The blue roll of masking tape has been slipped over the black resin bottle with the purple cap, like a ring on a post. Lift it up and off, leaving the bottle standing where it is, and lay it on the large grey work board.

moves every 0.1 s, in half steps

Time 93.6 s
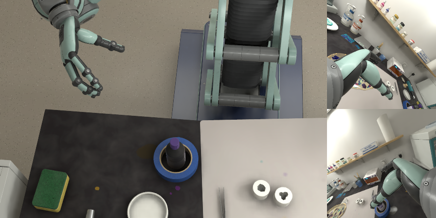C563 R454730395581545463465486407096t515488623i521606624m504606625r487607622e420781482 L614749383407522470467491594096t515512623i521394624m504394625r487393622e643805469

R501500504 L500498502
R506508501500502500500
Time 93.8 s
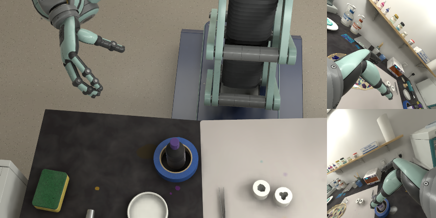C563 R454730395581545463465486407096t515488623i521606624m504606625r487607622e420781482 L614749383407522470467491594096t515512623i521394624m504394625r487393622e643805469

R514520499500506502500
R528542495503512506500 L501500504
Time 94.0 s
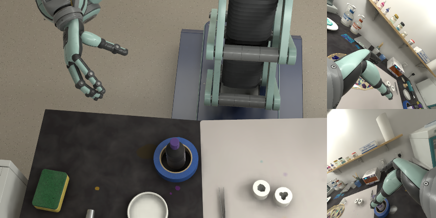C563 R455733394580546461462486408096t515488623i521606624m504606625r487607622e421782483 L614749383407522470467491594096t515512623i521394624m504394625r487393622e643805469

R539564491503518507500
R546578487503520507500 L501498504
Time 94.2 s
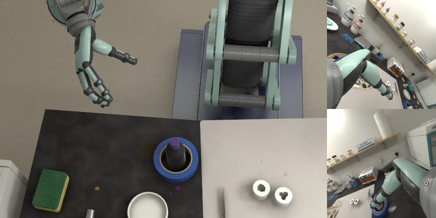C563 R460741392575549456456487411096t515488623i521606624m504606625r487607622e423786485 L614750383407522470467491594096t515512623i521394624m504394625r487393622e643805469

R546584487503520507500
R543586490505522507500
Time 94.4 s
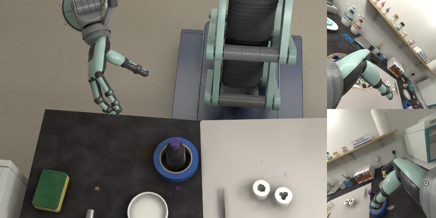C563 R465750390571551451450487414096t515488623i521606624m504606625r487607622e427791488 L614749383407522470467491594096t515512623i521394624m504394625r487393622e643805469

R539588491505522507500
R537588491503522507500
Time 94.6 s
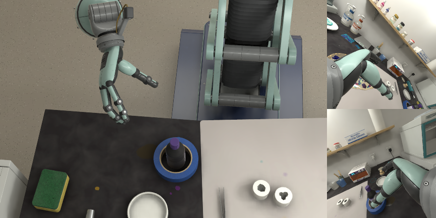C563 R468760389565554447444487418096t515488623i521606624m504606625r487607622e431796490 L614749383407522470467491594096t515512623i521394624m504394625r487393622e643805469

R537588491503522507500
R531584494505520507500
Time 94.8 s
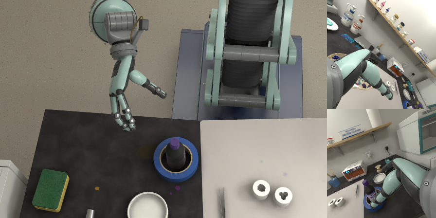C563 R472769387559557443438487423096t515488623i521606624m504606625r487607622e438801493 L614749383407522470467491594096t515512623i521394624m504394625r487393622e643805469

R526576495505518507500
R520558496503514506500
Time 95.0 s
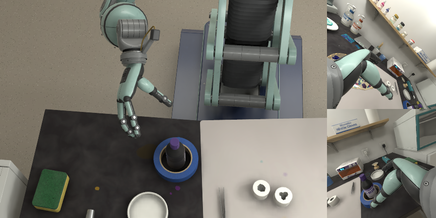C563 R475777387554559440433487427096t515488623i521606624m504606625r487607622e444805495 L614749383407522470467491594096t515512623i521394624m504394625r487393622e643805469

R514536497501508504500
R506518499501504504500
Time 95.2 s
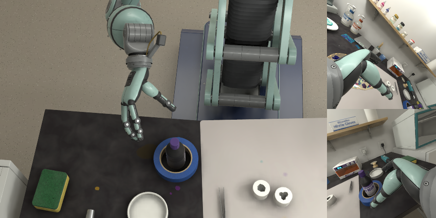C563 R476780386552560439432486428096t515488623i521606624m504606625r487607622e448808496 L614749383407522470467491594096t515512623i521394624m504394625r487393622e643805469

R500508502
hold
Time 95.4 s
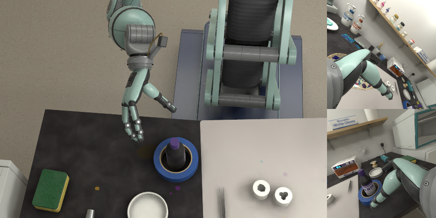C563 R476781386551560439432486428096t515488623i521606624m504606625r487607622e448808497 L614749383407522470467491594096t515512623i521394624m504394625r487393622e643805469

R498498502
hold
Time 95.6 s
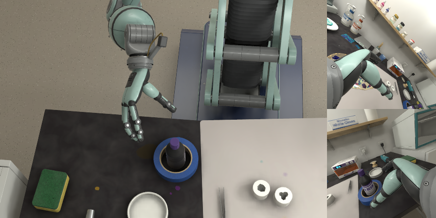C563 R476781386551560439432486428096t515488623i521606624m504606625r487607622e448808497 L614749383407522470467491594096t515512623i521394624m504394625r487393622e643805469

hold
hold
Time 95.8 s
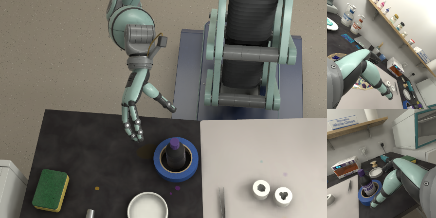C563 R476781386551560439432486428096t515488623i521606624m504606625r487607622e448808497 L614749383407522470467491594096t515512623i521394624m504394625r487393622e643805469

R499498504
hold
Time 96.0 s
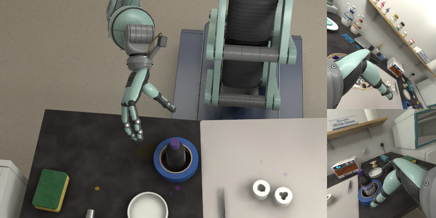C563 R476781386551560439432486428096t515488623i521606624m504606625r487607622e448808497 L614749383407522470467491594096t515512623i521394624m504394625r487393622e643805469

hold
Rt500498500i500503499m500503500r500503499
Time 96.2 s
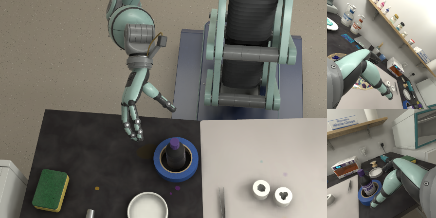C563 R476781386551560439432486428096t515488623i521606624m504606625r487607622e448808497 L614749383407522470467491594096t515512623i521394624m504394625r487393622e643805469

R500498502t499489495i502509496m500517495r498517493
Rt498483492m500518495r497517493
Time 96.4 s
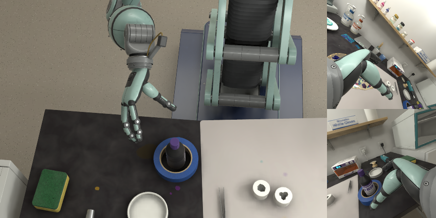C563 R476781386551560439432486428096t514482621i522610623m504616623r487616618e448808497 L614749383407522470467491594096t515512623i521394624m504394625r487393622e643805469

Rt499484492i501508496m500517493r497516492
Ri501507496m500515493r498515490
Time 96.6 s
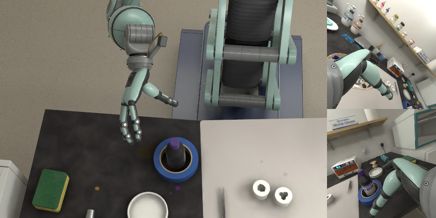C563 R476781386551560439432486428096t514472615i522612622m504626619r485625614e448808497 L614749383407522470467491594096t515512623i521394624m504394625r487393622e643805469

Ri500507496m500512494r499513491
Ri501507496r499510493
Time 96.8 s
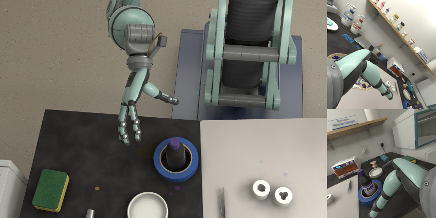C563 R476781386551560439432486428096t514469614i523614621m504635615r484635607e448808497 L614749383407522470467491594096t515512623i521394624m504394625r487393622e643805469

Ri501507496m500506497
Ri501507496m500505498r500501499
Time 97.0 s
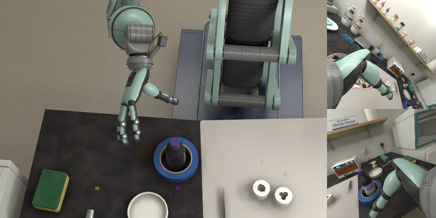C563 R476781386551560439432486428096t514469614i523616620m504638614r483638605e448808497 L614749383407522470467491594096t515512623i521394624m504394625r487393622e643805469

Ri500507496m500505498
Ri500507496m500504498
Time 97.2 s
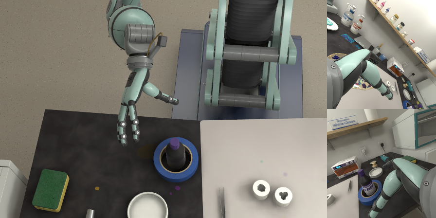C563 R476781386551560439432486428096t514469614i523618618m504641612r484637605e448808497 L614749383407522470467491594096t515512623i521394624m504394625r487393622e643805469

Ri500507496m500504498
Ri501507495
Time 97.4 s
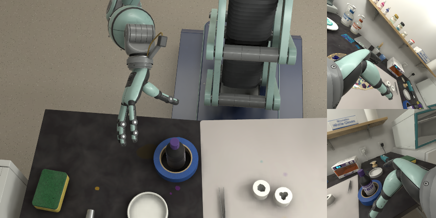C563 R476781386551560439432486428096t514469614i523623616m504644611r484637605e448808497 L614749383407522470467491594096t515512623i521394624m504394625r487393622e643805469

R502500500
R510510486
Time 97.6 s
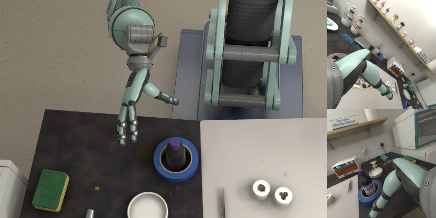C563 R476781386551560439432486428096t514469614i524623616m504644611r484637605e448808496 L614749383407522470467491594096t515512623i521394624m504394625r487393622e643805469

R523522469i500504497
R538538450
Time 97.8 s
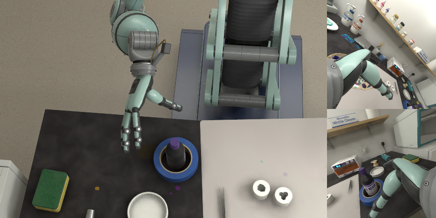C563 R479784381551561439432486428096t514469614i523623616m504644611r484637605e451809494 L614749383407522470467491594096t515512623i521394624m504394625r487393622e643805469

R547550438
R544550443
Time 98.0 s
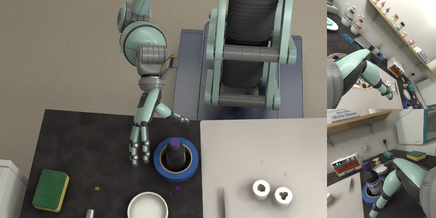C563 R484790374551561439432486428096t514469614i523624615m504644611r484637605e456811490 L614749383407522470467491594096t515512623i521394624m504394625r487393622e643805469

R537542457
R523530473
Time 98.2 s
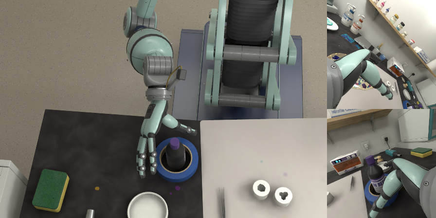C563 R487794370552560439432486428096t514469614i523624615m504644611r484637605e460812488 L614749383407522470467491594096t515512623i521394624m504394625r487393622e643805469

R515518485
hold
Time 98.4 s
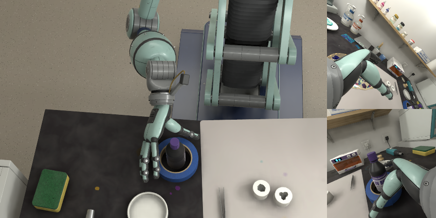C563 R489796369551560439432486428096t514469614i523624615m504644611r484637605e462813487 L614749383407522470467491594096t515512623i521394624m504394625r487393622e643805469

hold
hold
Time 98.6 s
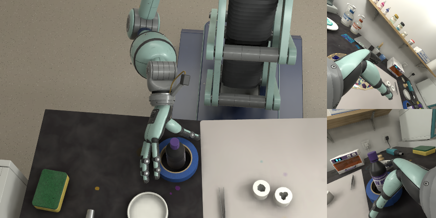C563 R489796369551560439432485428096t514469614i523624615m504644611r484637605e463813487 L614749383407522470467491594096t515512623i521394624m504394625r487393622e643805469

hold
R500500502t500505503m500488508r502486510
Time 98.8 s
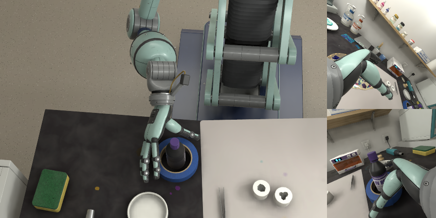C563 R489796369551560439432485428096t514469614i523624615m504644611r484637605e463813487 L614749383407522470467491594096t515512623i521394624m504394625r487393622e643805469

Rt501515508m500484511r503485511
Rt503522510m500484511r502484510
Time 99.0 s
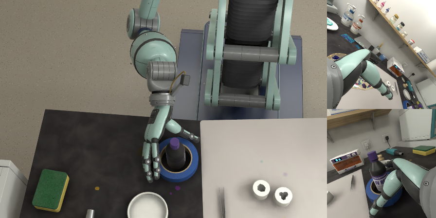C563 R489796369551560439432485428096t514477619i523624615m504632619r486625615e463813487 L614749383407522470467491594096t515512623i521394624m504394625r487393622e643805469

Rt504525509m500483509r501483508
Rt503523505m500482507r500483507
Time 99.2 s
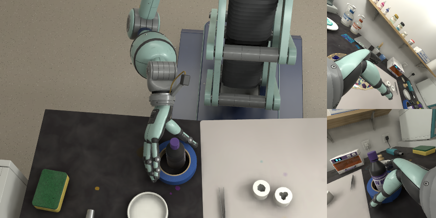C563 R489796369551560439432486428096t517492624i523624615m504623625r486615619e463813487 L614749383407522470467491594096t515512623i521394624m504394625r487393622e643805469

Rt500516502m500482506r501483506
Rt494505499m500483505r501482505
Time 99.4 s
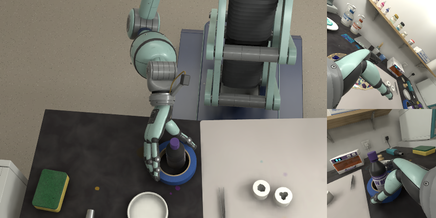C563 R489796369551560439432485428096t518496624i523624615m504616627r486612620e463813487 L614749383407522470467491594096t515512623i521394624m504394625r487393622e643805469

Rt494503499m500481504r501482505
Rm499481504r501482504
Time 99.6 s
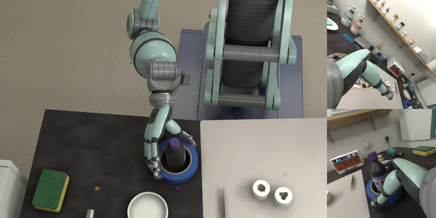C563 R489796369551560439432485428096t514490622i523624615m504608629r487605623e463813487 L614749383407522470467491594096t515512623i521394624m504394625r487393622e643805469

Rm499481503r501482503
Rm499481502r501482502
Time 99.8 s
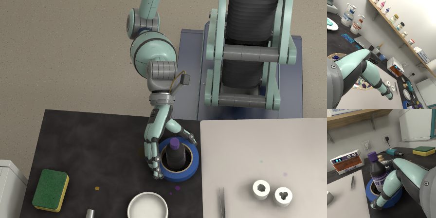C563 R489796369551560439432485428096t514487621i523624615m504604630r487601623e463813487 L614749383407522470467491594096t515512623i521394624m504394625r487393622e643805469

R500502502502500498500m499482501r501482502
hold
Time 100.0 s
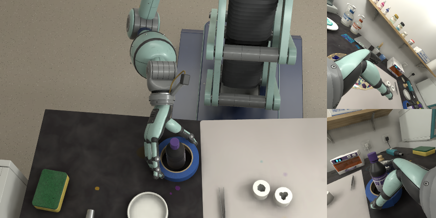C563 R489795368551560439432485428096t515486621i523624615m503603630r487600624e463813487 L614749383407522470467491594096t515512623i521394624m504394625r487393622e643805469

hold
R500492502
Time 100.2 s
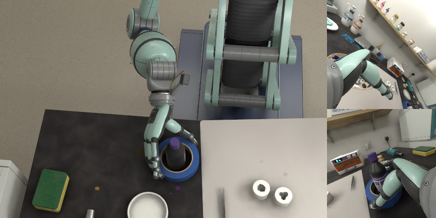C563 R489795368551560439432485428096t516486621i523624615m503603630r487600624e463813487 L614749383407522470467491594096t515512623i521394624m504394625r487393622e643805469

R500476502
R498450502
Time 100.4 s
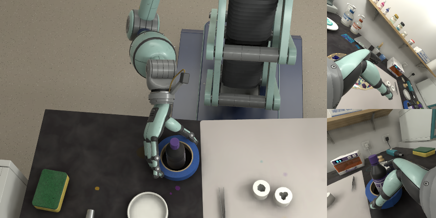C563 R489793368552560439432486428096t516485621i523624615m502603630r486599624e462813485 L614750383407522470467491594096t515512623i521394624m504394625r487393622e643805469

R498424500
R500404502e488476423
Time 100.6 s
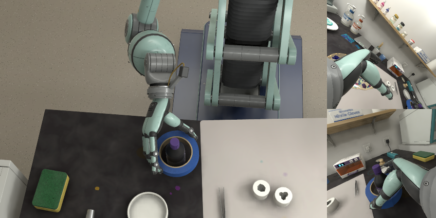C563 R488784368552560439432486428096t516485621i523624615m502603630r486599624e462812481 L614749383407522470467491594096t515512623i521394624m504394625r487393622e643805469

R500392502e487468411
R503388504e492460404
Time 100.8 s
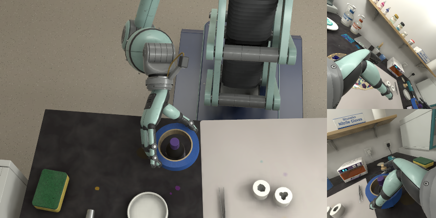C563 R488772368552560439432486428096t516485621i523624615m502603630r486599624e460809472 L614749383407522470467491594096t515512623i521394624m504394625r487393622e643805469

R509392504e500456404
R543420510e521466419
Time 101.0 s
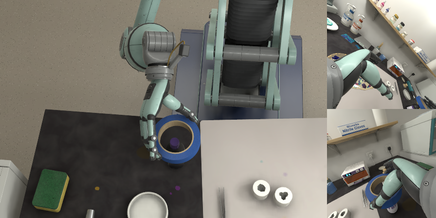C563 R490762369551560439432486428096t516485621i523624615m502603630r486599624e460804463 L614749383407522470467491594096t515512623i521394624m504394625r487393622e643805469

R578452516e546482439
R599482520e554494461
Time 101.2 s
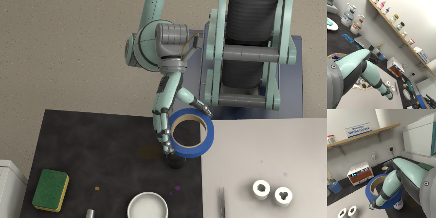C563 R499758370552560439432486428096t516485621i523624615m502603630r486599624e464802456 L614749383407522470467491594096t515512623i521394624m504394625r487393622e643805469

R606504521500498500500e534494475
R604524521e512494486
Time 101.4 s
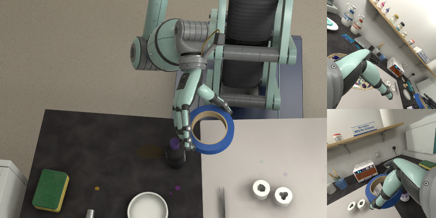C563 R511760372552560439432486428096t516485621i523624615m502603630r486599624e468802454 L614750383407522470467491594096t515512623i521394624m504394625r487393622e643805469

R599536520500498500500e511500494
R595548519e511504502
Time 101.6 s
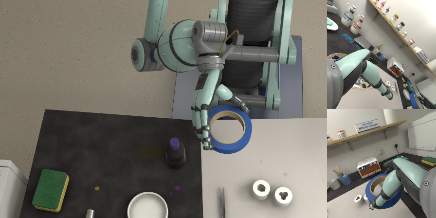C563 R521764374552560439432486428096t516485621i523624615m502603630r486599624e469802453 L614749383407522470467491594096t515512623i521394624m504394625r487393622e643805469

R589560518500496500500e508508509
R574574517e511518524
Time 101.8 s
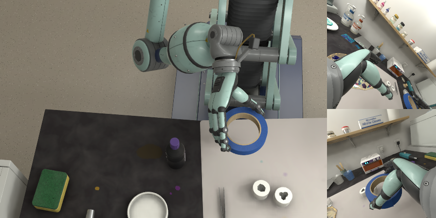C563 R530771376552560440433485427096t517485621i523625615m502603630r486599624e470803454 L614750383407522470467491594096t515512623i521394624m504394625r487393622e643805469

R561584513e504520532
R545584510500498498500e494518534
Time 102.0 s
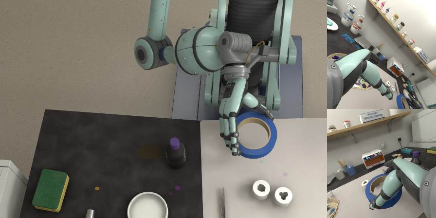C563 R536780377552560440433486427096t517485621i523625615m502603630r486599624e472805458 L614749383407522470467491594096t515512623i521394624m504394625r487393622e643805469

R526578507e488516533
R511558506500498500500
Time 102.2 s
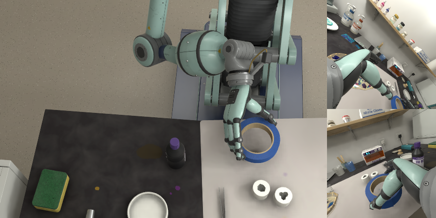C563 R538789377553560440433486427096t516485621i523625615m502603630r486599624e471807462 L614750383407522470467491594096t515512623i521394624m504394625r487393622e643805469

R503534504
R501514504
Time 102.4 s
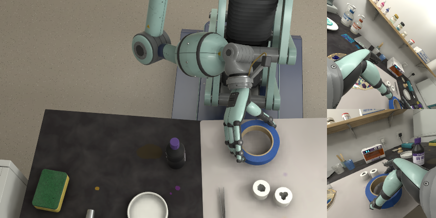C563 R538792377553560441434486426096t516485621i523625615m502603630r486599624e470808464 L614749383407522470467491594096t515512623i521394624m504394625r487393622e643805469

hold
R500498502
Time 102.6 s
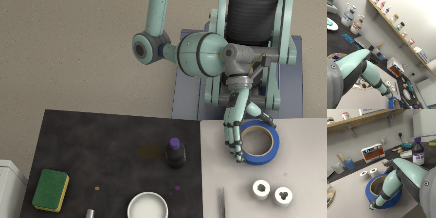C563 R538792377553560441434486426096t517485621i523625615m502603630r486599624e470809465 L614749383407522470467491594096t515512623i521394624m504394625r487393622e643805469

hold
hold
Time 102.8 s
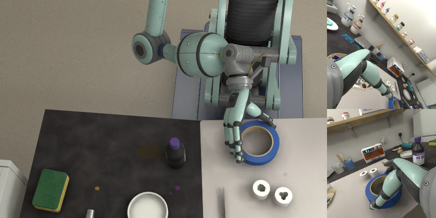C563 R538792377553560441434486426096t517485621i523625614m502603630r486599624e470809465 L614749383407522470467491594096t515512623i521394624m504394625r487393622e643805469

R501506504498500502500
R501514504497500505500
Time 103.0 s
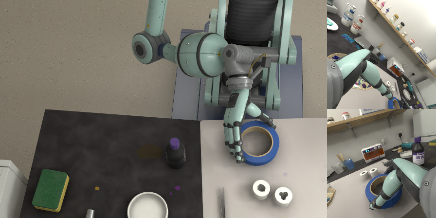C563 R538793377553560440434485426096t517485621i523625614m502603630r486599624e470809465 L614749383407522470467491594096t515512623i521394624m504394625r487393622e643805469

R501516504497500505500
R500510502
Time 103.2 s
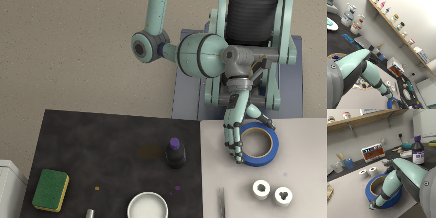C563 R538795377552561440434483427096t517485621i523625614m502603630r486599624e469809466 L614749383407522470467491594096t515512623i521394624m504394625r487393622e643805469

R500504502498500500500
hold
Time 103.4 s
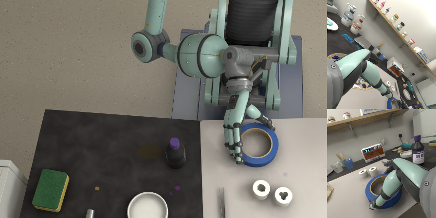C563 R538795377552560439434482427096t516485621i523625614m502603630r486599624e469809467 L614749383407522470467491594096t515512623i521394624m504394625r487393622e643805469

hold
hold
hold
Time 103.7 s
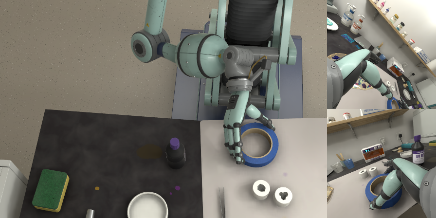C563 R538795377552560439434482427096t517485621i523625614m502603630r486599624e469809467 L614749383407522470467491594096t515512623i521394624m504394625r487393622e643805469

Rt494489496i500502499m500515497r499512497
Rt494486494m500518495r498517495
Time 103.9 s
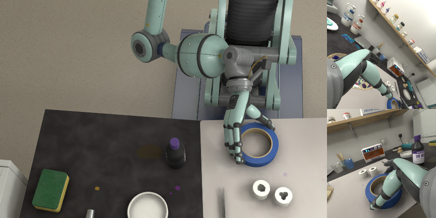C563 R538795377552560439434482427096t514483621i523626614m502607630r486603623e469809467 L614749383407522470467491594096t515512623i521394624m504394625r487393622e643805469

Rm500518495r497517494
Rt498491495m500518493r497517493
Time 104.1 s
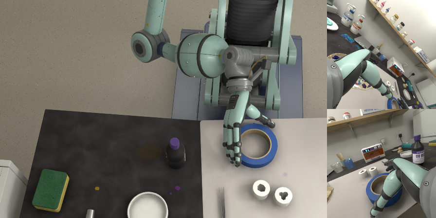C563 R538795377552560439434483427096t511473616i523627613m502620626r484615619e469809467 L614749383407522470467491594096t515512623i521394624m504394625r487393622e643805469

Rt499496497m501517491r499516491
Rt499497498r501513492
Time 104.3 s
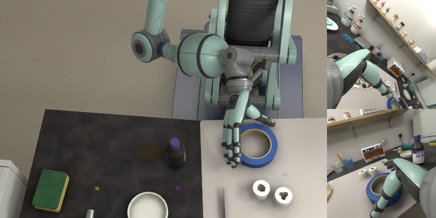C563 R538795377552560439434483427096t510471614i523627613m503632620r483626614e469809467 L614749383407522470467491594096t515512623i521394624m504394625r487393622e643805469

Rm502506495r502507495
hold
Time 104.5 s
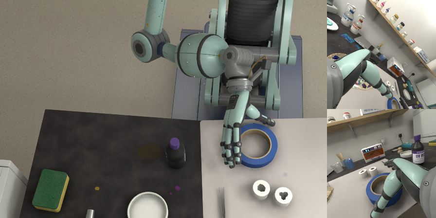C563 R538795377552560439434483427096t510470614i523627613m504635617r484630611e469809467 L614749383407522470467491594096t515512623i521394624m504394625r487393622e643805469

hold
R501490504
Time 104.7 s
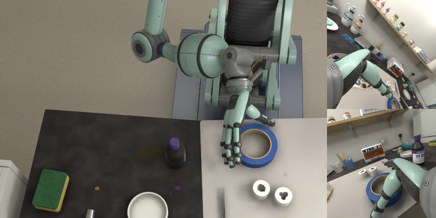C563 R538795377552560439434483427096t510470614i523627613m504635617r484630610e469809467 L614749383407522470467491594096t515512623i521394624m504394625r487393622e643805469

R497476507
R494456509e499488474
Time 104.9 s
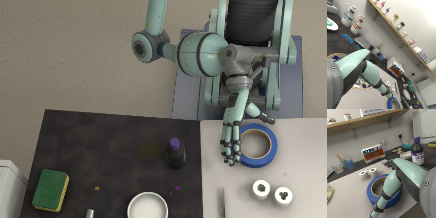C563 R538792378552560439434483427096t510470614i523627613m504635617r484630610e469809466 L614749383407522470467491594096t515512623i521394624m504394625r487393622e643805469

R488438514e500484465
R484426521e502482465
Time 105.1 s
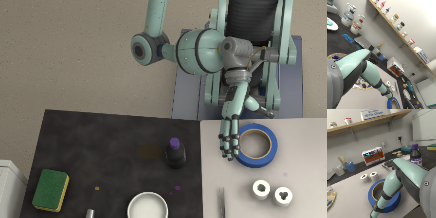C563 R536785379552560439434483427096t510470614i523627613m504635617r484630610e469808463 L614749383407522470467491594096t515512623i521394624m504394625r487393622e643805469

R480420526e504482465
R477420531e501480463
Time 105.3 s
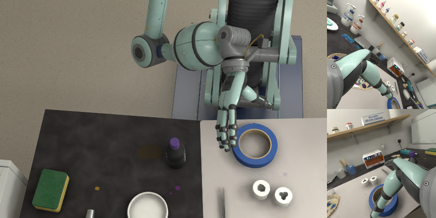C563 R534776382552560439434483427096t510470614i523627613m504635617r484630610e469806460 L614749383407522470467491594096t515512623i521394624m504394625r487393622e643805469

R473426531e500480465
R478446526e499484474
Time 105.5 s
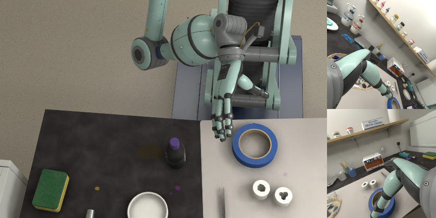C563 R531769385552560439434483427096t510470614i523627613m504635617r484630610e470804457 L614749383407522470467491594096t515512623i521394624m504394625r487393622e643805469

R487466519e499488482
R496484509
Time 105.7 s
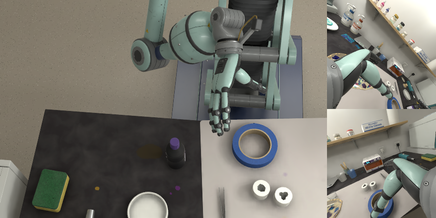C563 R530767387552560439434483427096t510470614i523627613m504635617r484630610e470803455 L614749383407522470467491594096t515512623i521394624m504394625r487393622e643805469

R499494504
hold
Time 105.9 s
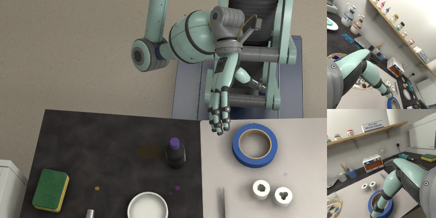C563 R530766387552560439434483427096t510470614i523627613m504635617r484630610e470803454 L614749383407522470467491594096t515512623i521394624m504394625r487393622e643805469

hold
R500498502
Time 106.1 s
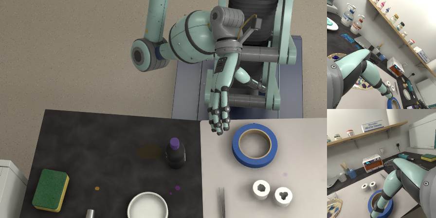C563 R530766387552560439434483427096t510470614i523627613m504635617r484630610e470803454 L614749383407522470467491594096t515512623i521394624m504394625r487393622e643805469

hold
hold
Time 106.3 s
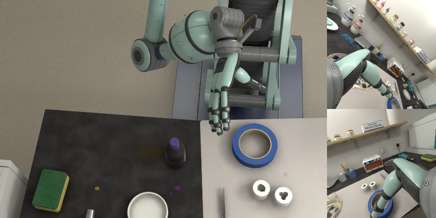C563 R530766386552560439434483427096t510470614i523627613m504635617r484630610e470803454 L614749383407522470467491594096t515512623i521394624m504394625r487393622e643805469

hold
hold
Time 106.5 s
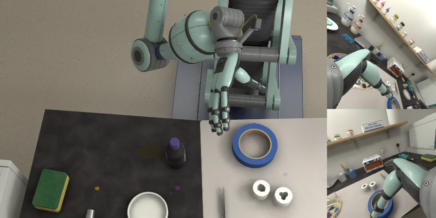C563 R530766386552560439434483427096t510470614i523627613m504635617r484630610e470803454 L614749383407522470467491594096t515512623i521394624m504394625r487393622e643805469

done
